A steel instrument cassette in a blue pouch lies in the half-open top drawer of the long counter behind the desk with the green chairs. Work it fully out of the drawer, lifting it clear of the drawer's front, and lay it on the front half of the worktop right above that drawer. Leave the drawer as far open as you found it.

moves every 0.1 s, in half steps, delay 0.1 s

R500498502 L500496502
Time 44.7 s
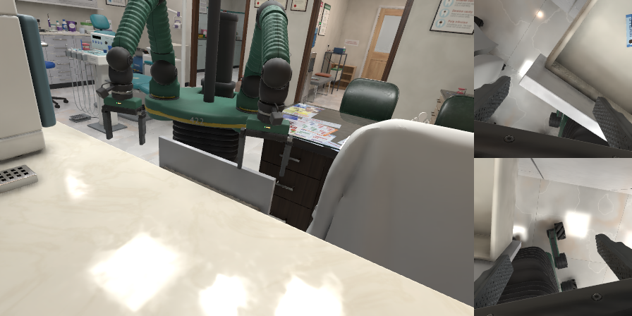C526 R414603468500600500401500517110e425482526 L528594418500600500401500517110e528493489

L490492498498506500500
L474486489496514500500
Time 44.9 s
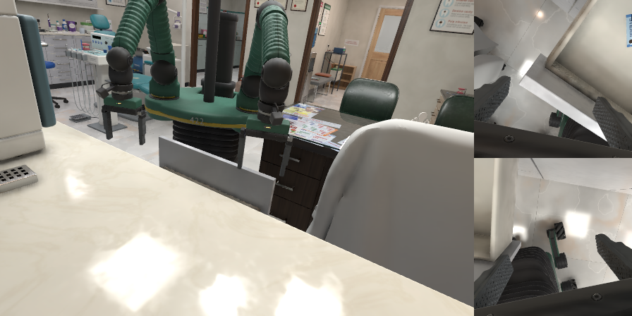C526 R414603468500600500401500517110e425482525 L527594418500600500402500519110e527493489

L461484480494522502500
L451488476492528502500
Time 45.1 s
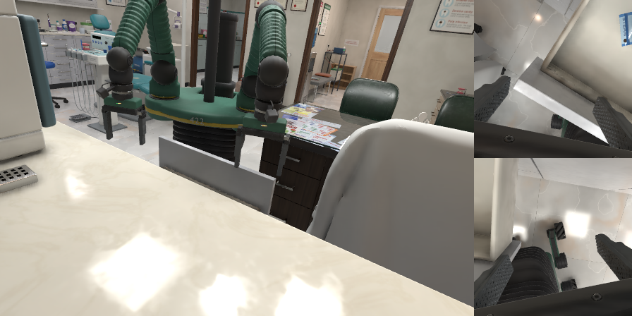C526 R414603468500600500401500517110e425482525 L523592416500600498403500526110e527493489

L443502474492532504500
L439516472490534504500
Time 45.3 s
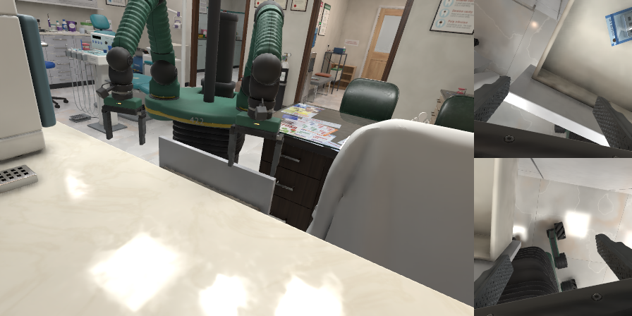C526 R414603468500600500401500517110e425482525 L517592413498600495407500537110e526494488

L437532469490536506500
L437544471490536506500
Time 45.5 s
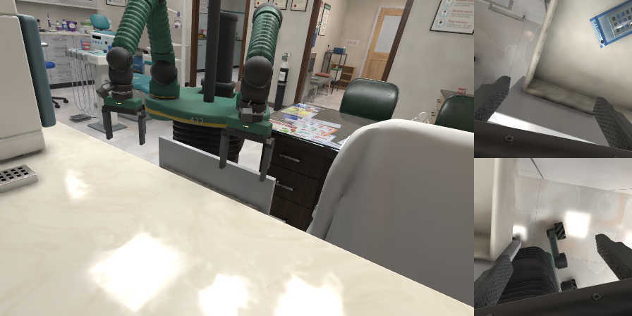C526 R414603468500600500401500517110e425482525 L511596409496600492413500549110e525496486

L437558473490534508500
L437568475488534508500
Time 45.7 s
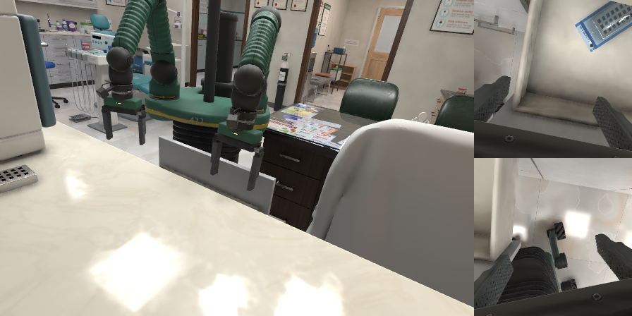C526 R414603468500600500401500517110e425482525 L504602406492599490420500560110e524499482

L437578477488534510500
L437584479490534512500
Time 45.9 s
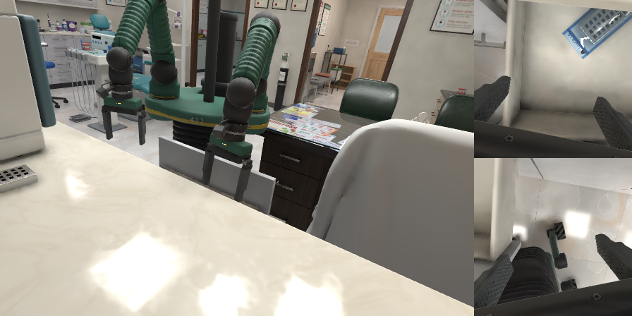C526 R414603468500600500401500517110e425482526 L496613403487598487430500572110e523503478

L439584480487534514500
L441584480487532516500
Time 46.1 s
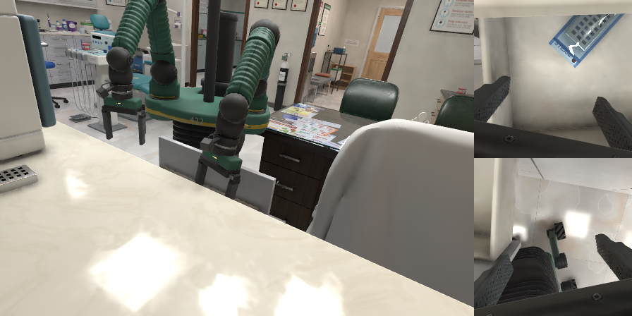C526 R414603468500600500401500517110e425482526 L489622401480597485440500580110e524510473

L445580482485530519500
L447574486485528521500
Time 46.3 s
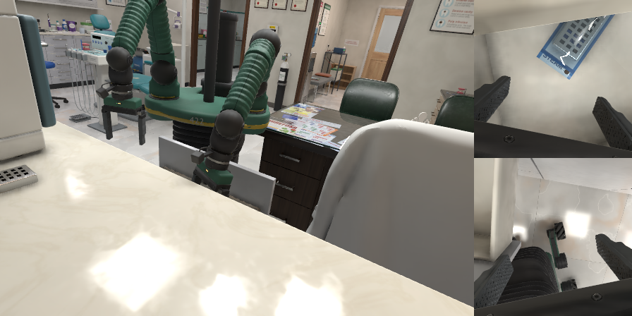C526 R414603468500600500401500517110e425482526 L483631399472595484449500586110e526517468

L449562486485526523500
L449552486487524525500
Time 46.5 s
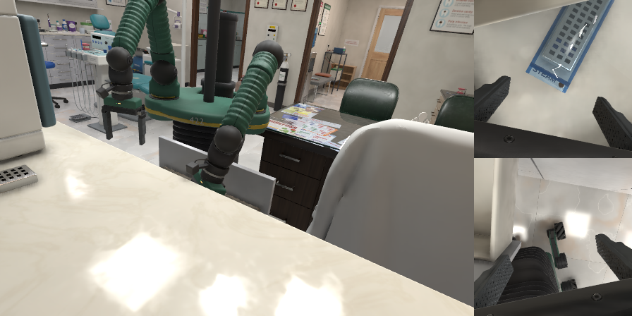C526 R414603468500600500401500517110e425482526 L477637397463591483458500591110e529524465

L449542484487524527500
L449530482489522528500
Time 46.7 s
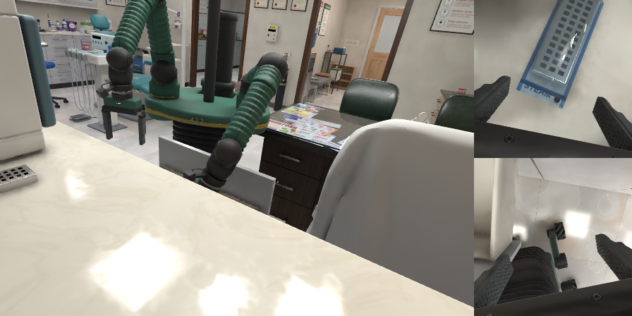C526 R414603468500600500401500517110e425482526 L473641396455588483464500593110e534533462

L455518480491520524500
L459510480493518520500
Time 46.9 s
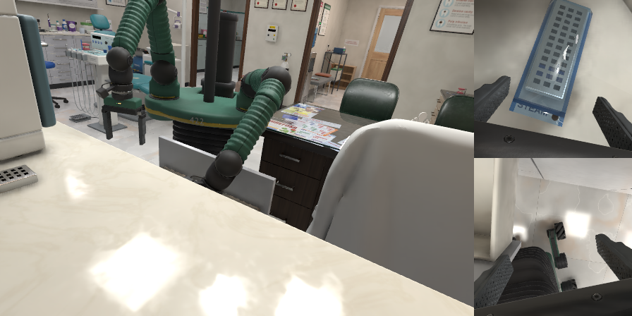C526 R414603468500600500401500517110e425482526 L467644393445582485473500596110e536541460

L467504483495514516500
L475500487498510512500
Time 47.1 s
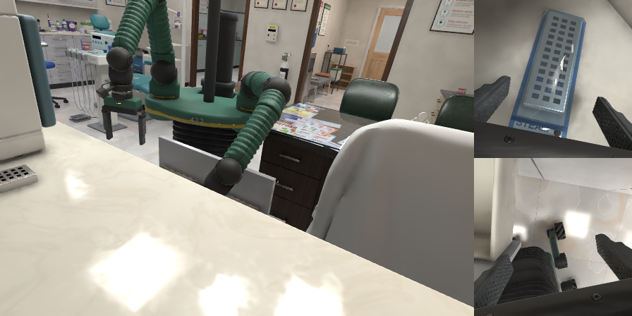C526 R414603468500600500401500517110e425482526 L464644391440579487478500598110e536548459

L484498493
L492496498498502502500
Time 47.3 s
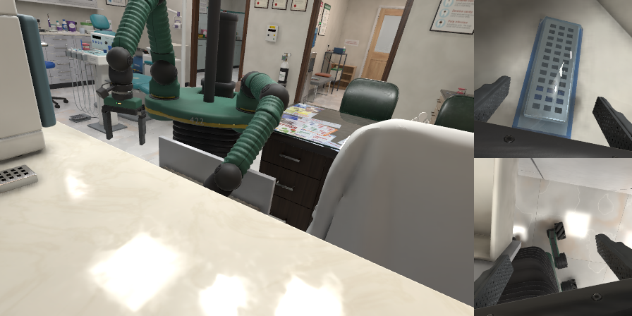C526 R414603468500600500401500517110e425482526 L462645391439578488480499598110e536551459

hold
hold
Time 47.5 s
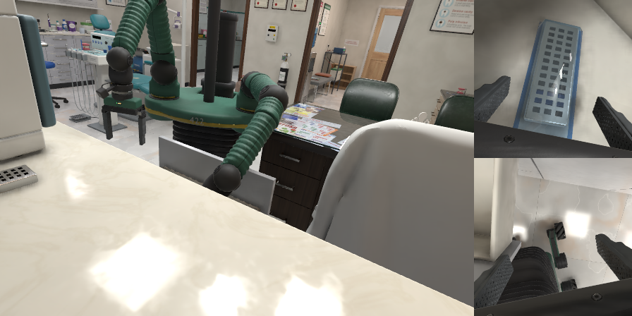C526 R414603468500600500401500517110e425482526 L462644391439578488480500598110e535551459

hold
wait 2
L502494504
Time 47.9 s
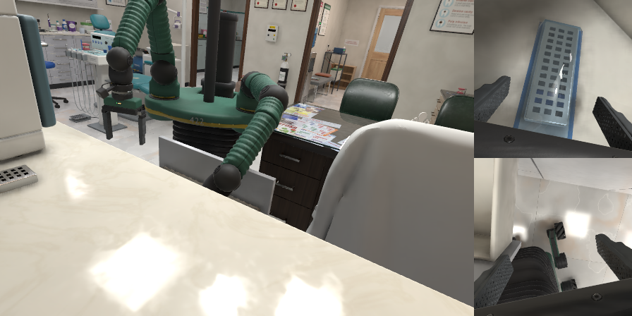C526 R414603468500600500401500517110e425482526 L462644391439578487480500598110e536551459

hold
hold
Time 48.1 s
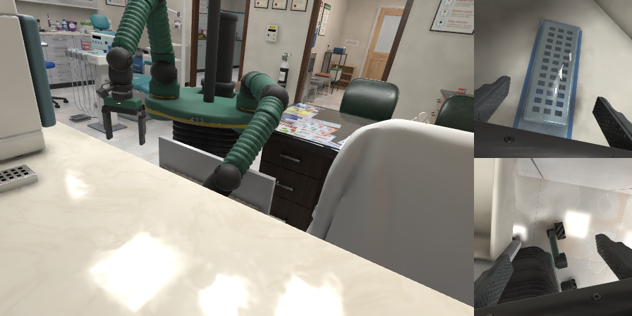C526 R414603468500600500401500517110e425482526 L462644391439578487480500598110e536550459

hold
L486508499500498504500
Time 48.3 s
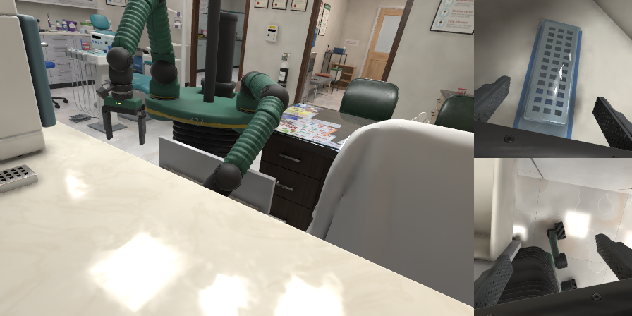C526 R414603468500600500401500517110e425482526 L462644391439578487480500598110e536550459

L474522497498498508500
L468528495498498508500
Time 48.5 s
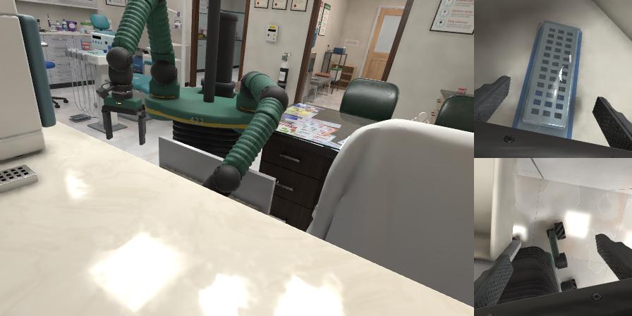C526 R414603468500600500401500517110e425482526 L460647390437576487479500598110e535554459

L468526493498498506500
L474518493498498504500
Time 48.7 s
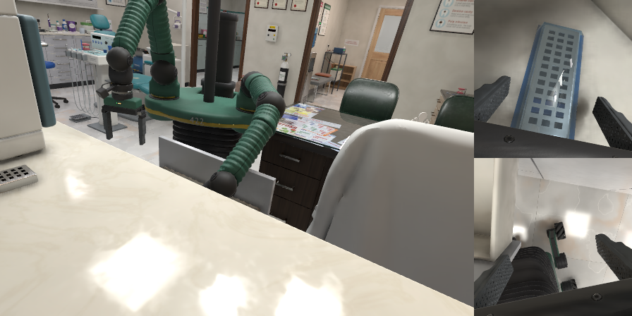C526 R414603468500600500401500517110e425482526 L456650389435575486479500598110e533558459

L484510495
L492502498
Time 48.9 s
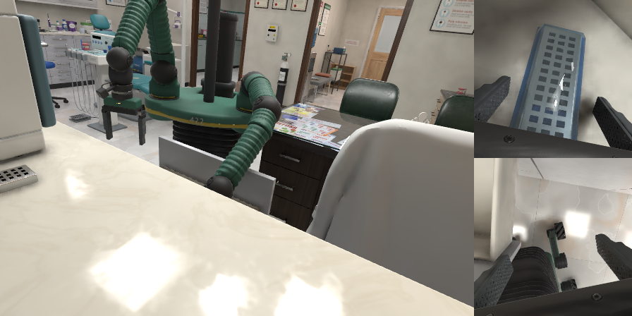C526 R414603468500600500401500517110e425482526 L455651389435574485478500598110e531561459

hold
hold
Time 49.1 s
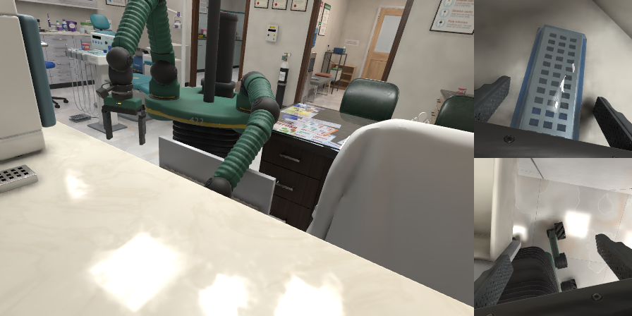C526 R414603468500600500401500517110e425482526 L454652389435574485478500598110e530561459

hold
L500496502500500500460
L500496502500500500460
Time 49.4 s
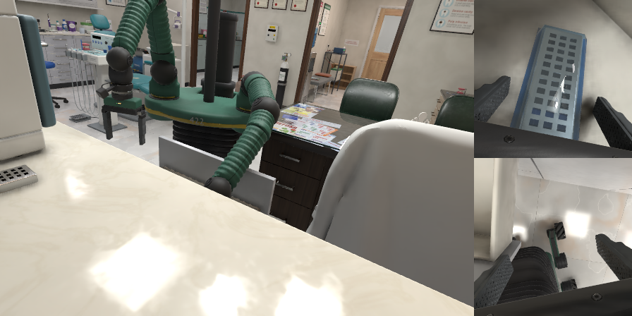C526 R414603468500600500401500517110e425482526 L454652389435574485478500598105e530561459

L500498502500500500460
L502498502500500500460
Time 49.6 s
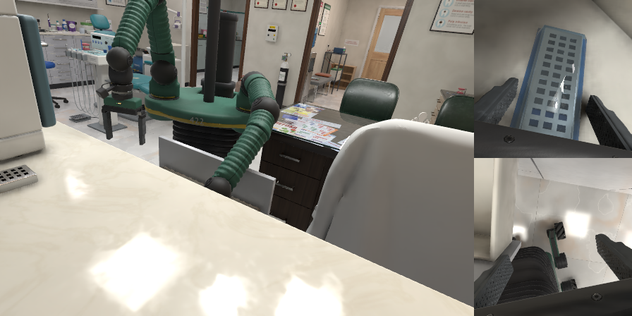C526 R414603468500600500401500517110e425482526 L454652389435574485478500598076e530561459

L500496502500500500460
L500496502500498500460
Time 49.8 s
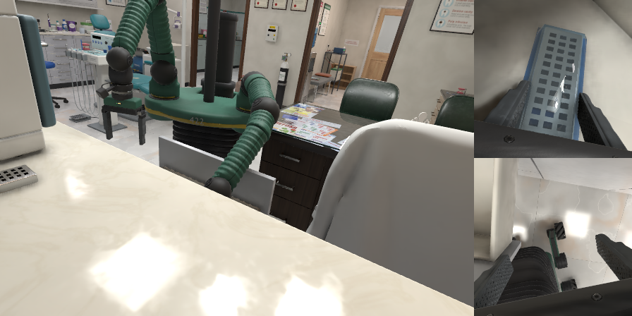C526 R414603468500600500401500517110e425482526 L454652389435574485478500598060e530561459

L500496502500500500490
L502496502500500500490
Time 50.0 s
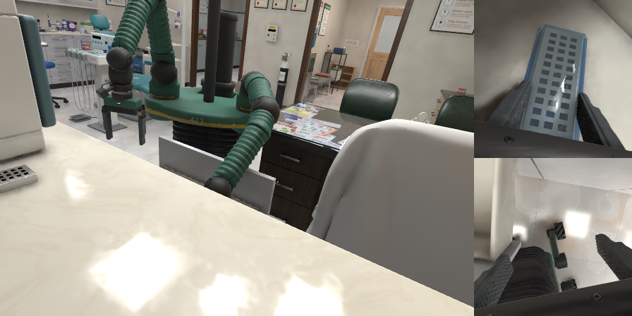C526 R414603468500600500401500517110e425482526 L454652389435574485478500598060e530561459

L502492506500502500490
L507484514500504502500
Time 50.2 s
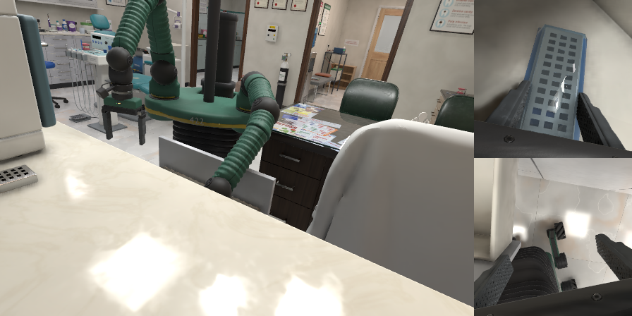C526 R414603468500600500401500517110e425482526 L454651389435574486479500598060e531561459

L513474525500508502500
L519466533500512502500
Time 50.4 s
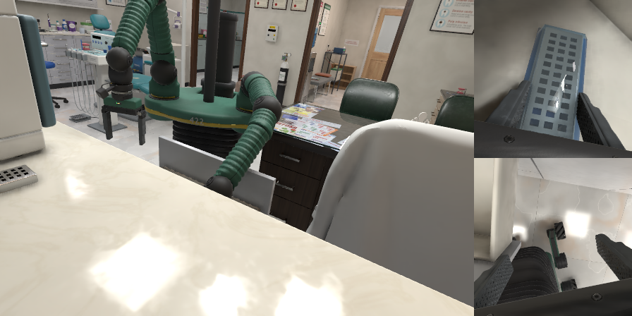C526 R414603468500600500401500517110e425482526 L456650391434574487480500598060e534558459

L521460537500514502500
L521462537500514502500
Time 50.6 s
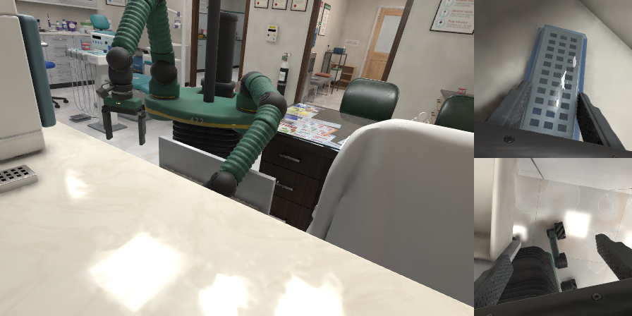C526 R414603468500600500401500517110e425482526 L458646395433574490485500599060e538555459

L515472529500510502500
hold
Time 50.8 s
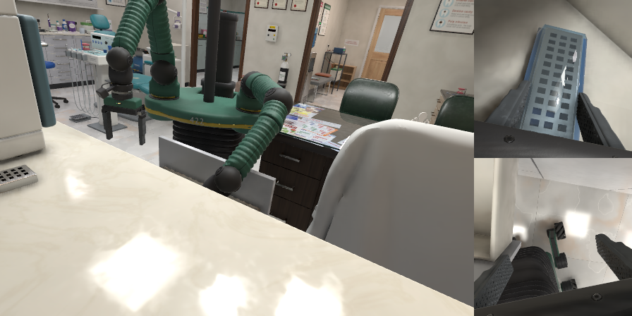C526 R414603468500600500401500517110e425482526 L460643398433573492489500599060e541552460

hold
hold
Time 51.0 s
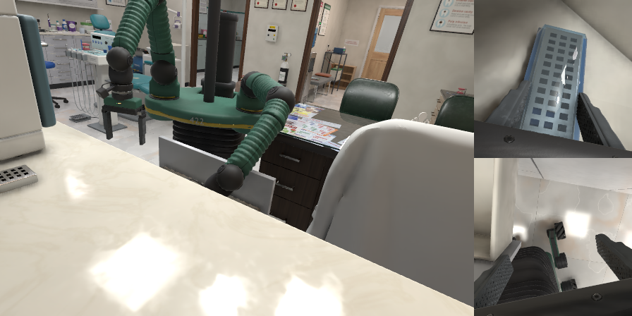C526 R414603468500600500401500517110e425482526 L460643398432573493490500599060e541552460

L500494502
L506484512500504502500
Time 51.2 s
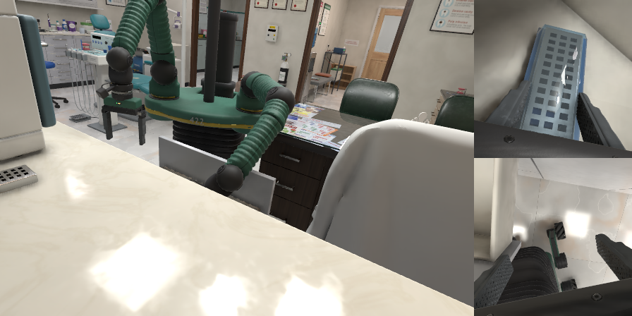C526 R414603468500600500401500517110e425482526 L460643398432573493490500599060e541552460

L517468529500512502500
L526450545500518502500
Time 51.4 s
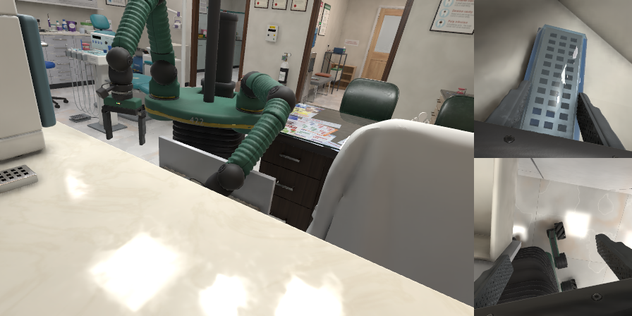C526 R414603468500600500401500517110e425482526 L462639402432573497495500600060e544550461

L532438557500522502500
L535426563500526504500
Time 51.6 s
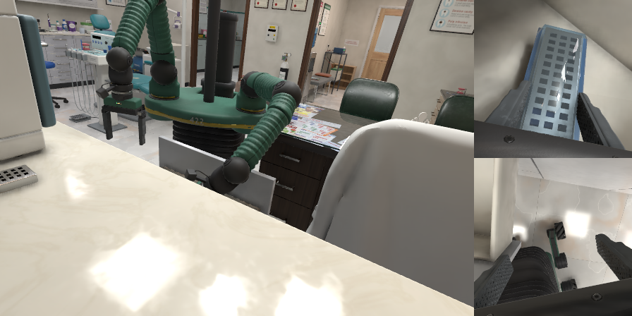C526 R414603468500600500401500517110e425482526 L464634406431573500501500600060e548544462

L535416565500528504500
L536408561502526504500
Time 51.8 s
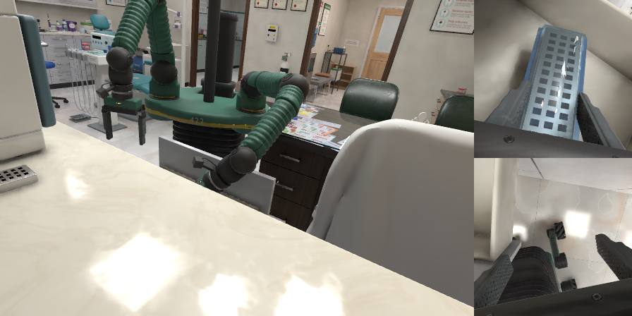C526 R414603468500600500401500517110e425482526 L469624414431572508513501599060e553538465

L532402555502524504500
L524396545502520506500
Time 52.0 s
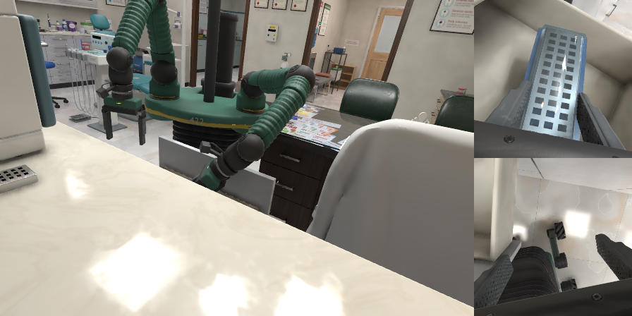C526 R414603468500600500401500517110e425482526 L473614419431571514520501598060e557532469

L519392537502516506500
L513390527504510506500
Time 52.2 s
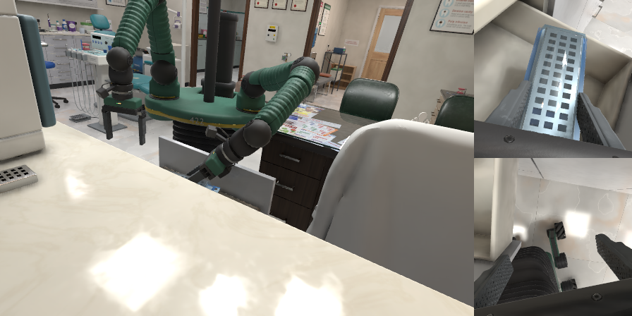C526 R414603468500600500401500517110e425482525 L474605422430569517524501597060e559527472

L508388512504502506500
L496390496502494506500
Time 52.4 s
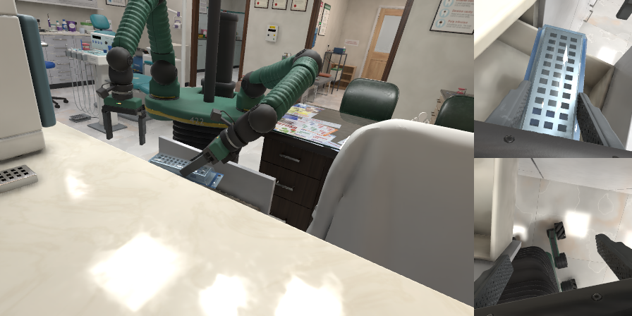C526 R414603468500600500401500517110e425482525 L475594423429568518525500597060e560521475

L487398479502488506500
L475410463500480502500
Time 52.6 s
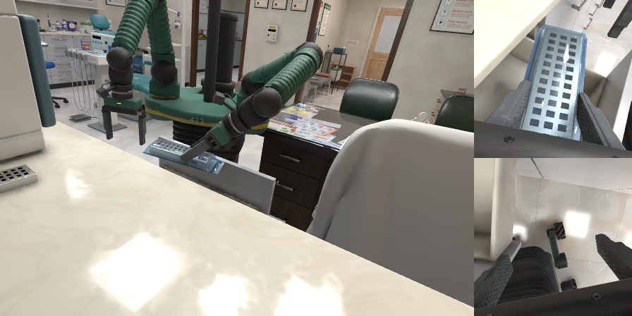C526 R414603468500600500401500517110e425482525 L474584421427567515521500598060e559517477

L466424447500476500500
L457440430500472496500
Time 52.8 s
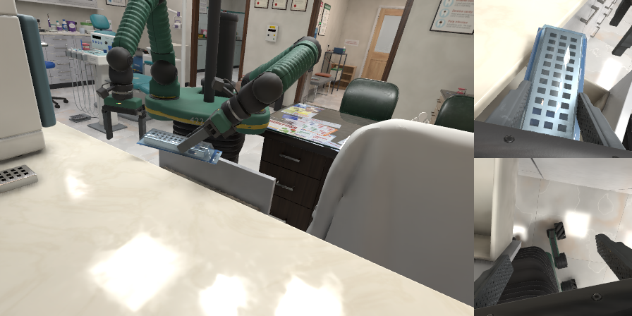C526 R414603468500600500401500517110e425482525 L470574414427567508510500599060e556514478

L451460418500468494500
L448478408498466494500
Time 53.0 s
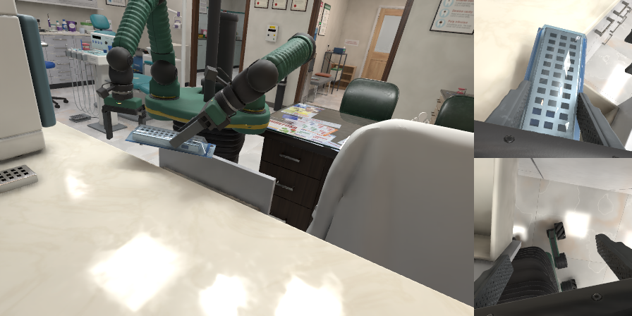C526 R414603468500600500401500517110e425482526 L464571404428569499498499600060e549512475

L446496404498466494500
L446516406498466494500
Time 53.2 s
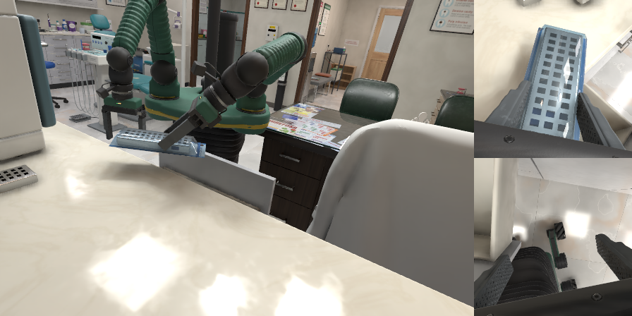C526 R414603468500600500401500517110e425482526 L459571394430571491487499599060e542514472

L448530410498468494500
L455540420498470494500
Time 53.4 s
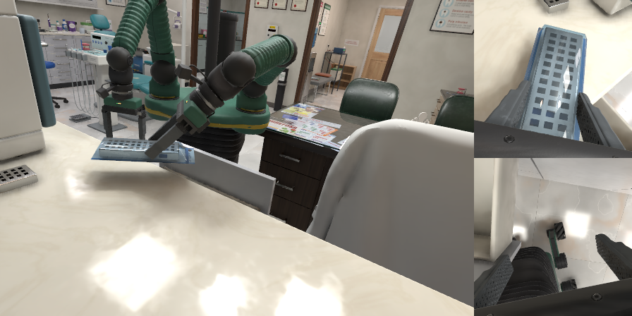C526 R414603468500600500401500517110e425482526 L454574387433572486478499598060e533518468

L463544434498474496500
L472540449498478498500
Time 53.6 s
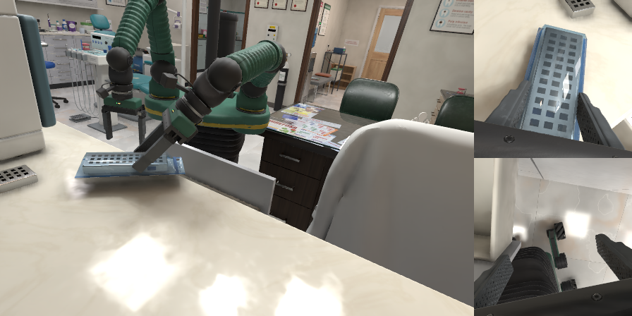C526 R414603468500600500401500517110e425482526 L450579380436574479469499595060e527523465

L482534461500484498500
L487524473500490500500
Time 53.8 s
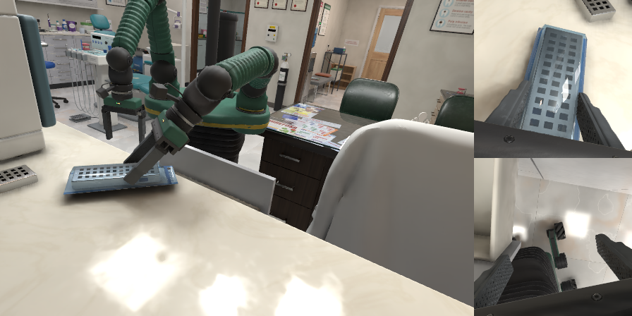C526 R414603468500600500401500517110e425482526 L447584374438574476463499593060e522527464

L493516486498494500500
L498506494498496500500
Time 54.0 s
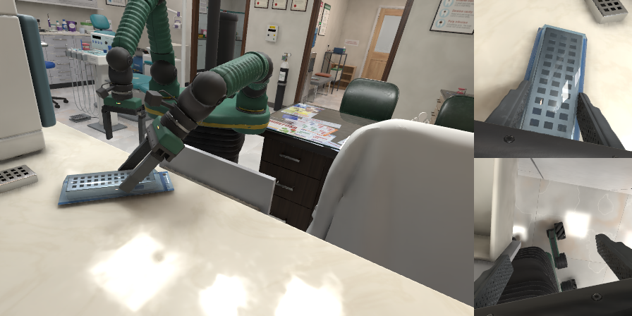C526 R414603468500600500401500517110e425482526 L447585373438574474461500592060e520529463

hold
hold
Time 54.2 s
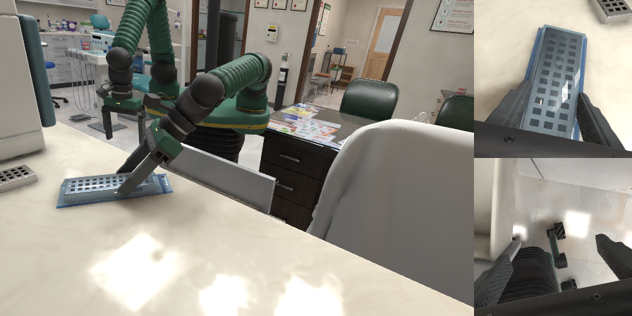C526 R414603468500600500401500517110e425482526 L447586373438574474461500592060e520530463

hold
L500496502498500500540
L500496502498500500540
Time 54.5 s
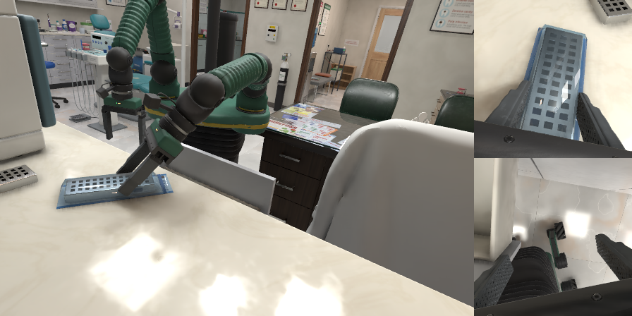C526 R414603468500600500401500517110e425482526 L447586373438574473461500592066e520529463

L502494504500500500540
L502492504500500500530
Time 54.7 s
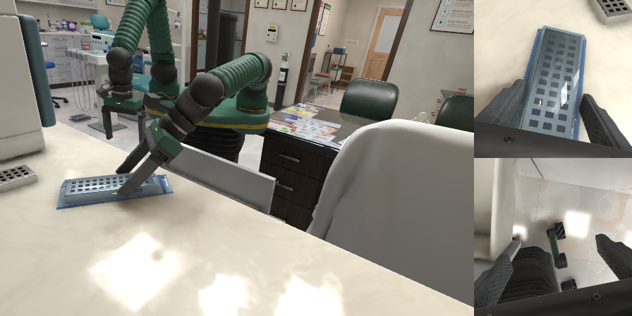C526 R414603468500600500401500517110e425482526 L447585373438574473461500592095e520529463

L506474504
L510454506
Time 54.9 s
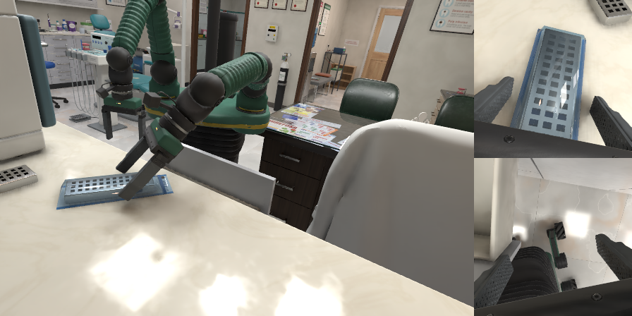C526 R414603468500600500401500517110e425482526 L447584373439574473461500592110e520528463

L522432513
L531422517
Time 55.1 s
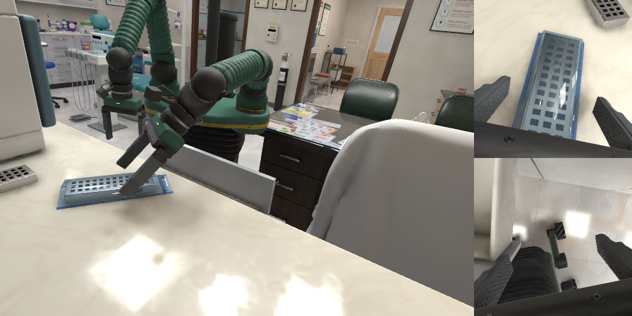C526 R414603468500600500401500517110e425482526 L448579373439574473461500592110e521525465

L539416520
L541418522
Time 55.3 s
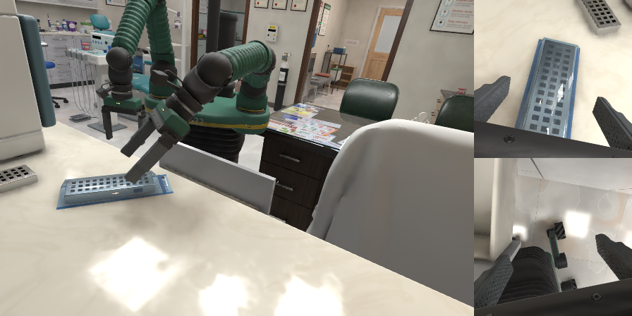C526 R414603468500600500401500517110e425482526 L452571375439574473460501592110e524520467

L537430522
L531448517
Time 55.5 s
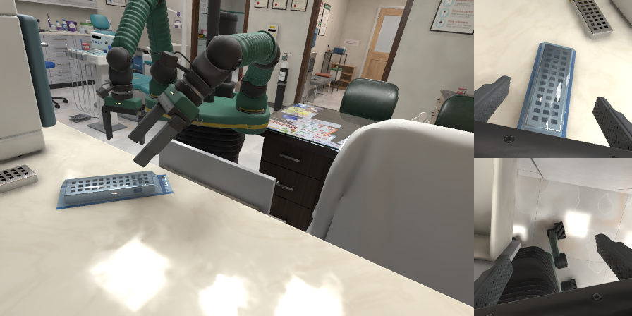C526 R414603468500600500401500517110e425482526 L456562377439574473460501592110e527515469

L518470511
hold
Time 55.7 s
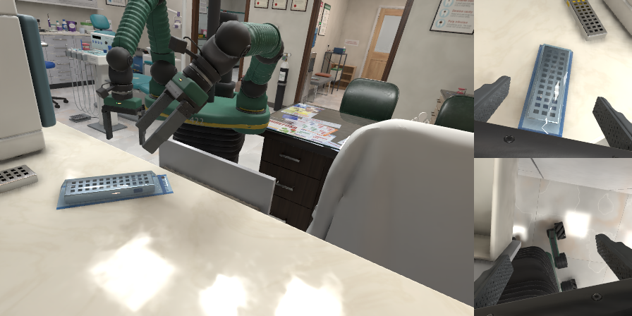C526 R414603468500600500401500517110e425482526 L459557378439574473460501592110e528514470

hold
hold
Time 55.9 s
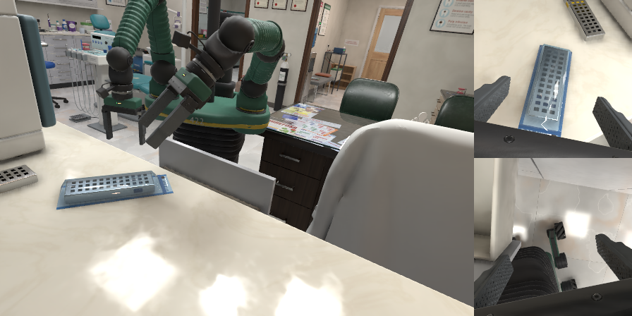C526 R414603468500600500401500517110e425482526 L459557378438574473460500592110e528514470

hold
hold
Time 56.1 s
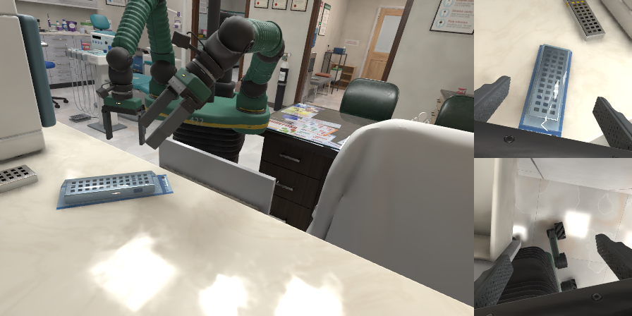C526 R414603468500600500401500517110e425482526 L459558378438574473461500592110e528514470

hold
hold
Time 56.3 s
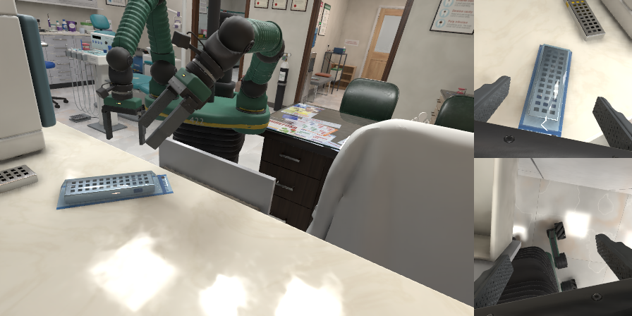C526 R414603468500600500401500517110e425482526 L459558378438574473461500592110e528514470

hold
hold
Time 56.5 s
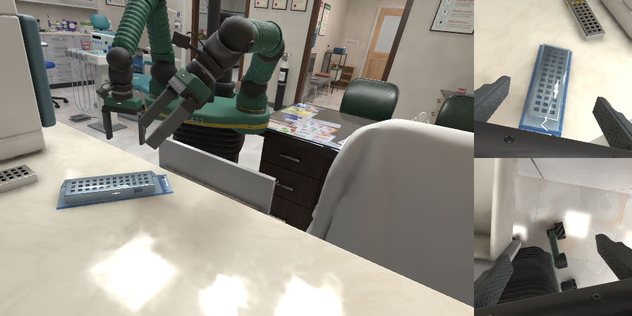C526 R414603468500600500401500517110e425482526 L459558378438574473461500592110e528514470

hold
hold
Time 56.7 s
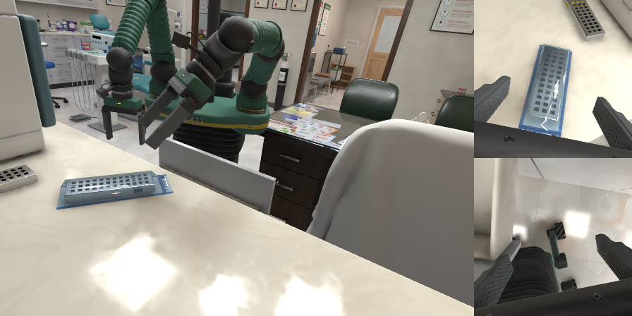C526 R414603468500600500401500517110e425482526 L459558378438574473461500592110e528514470

done
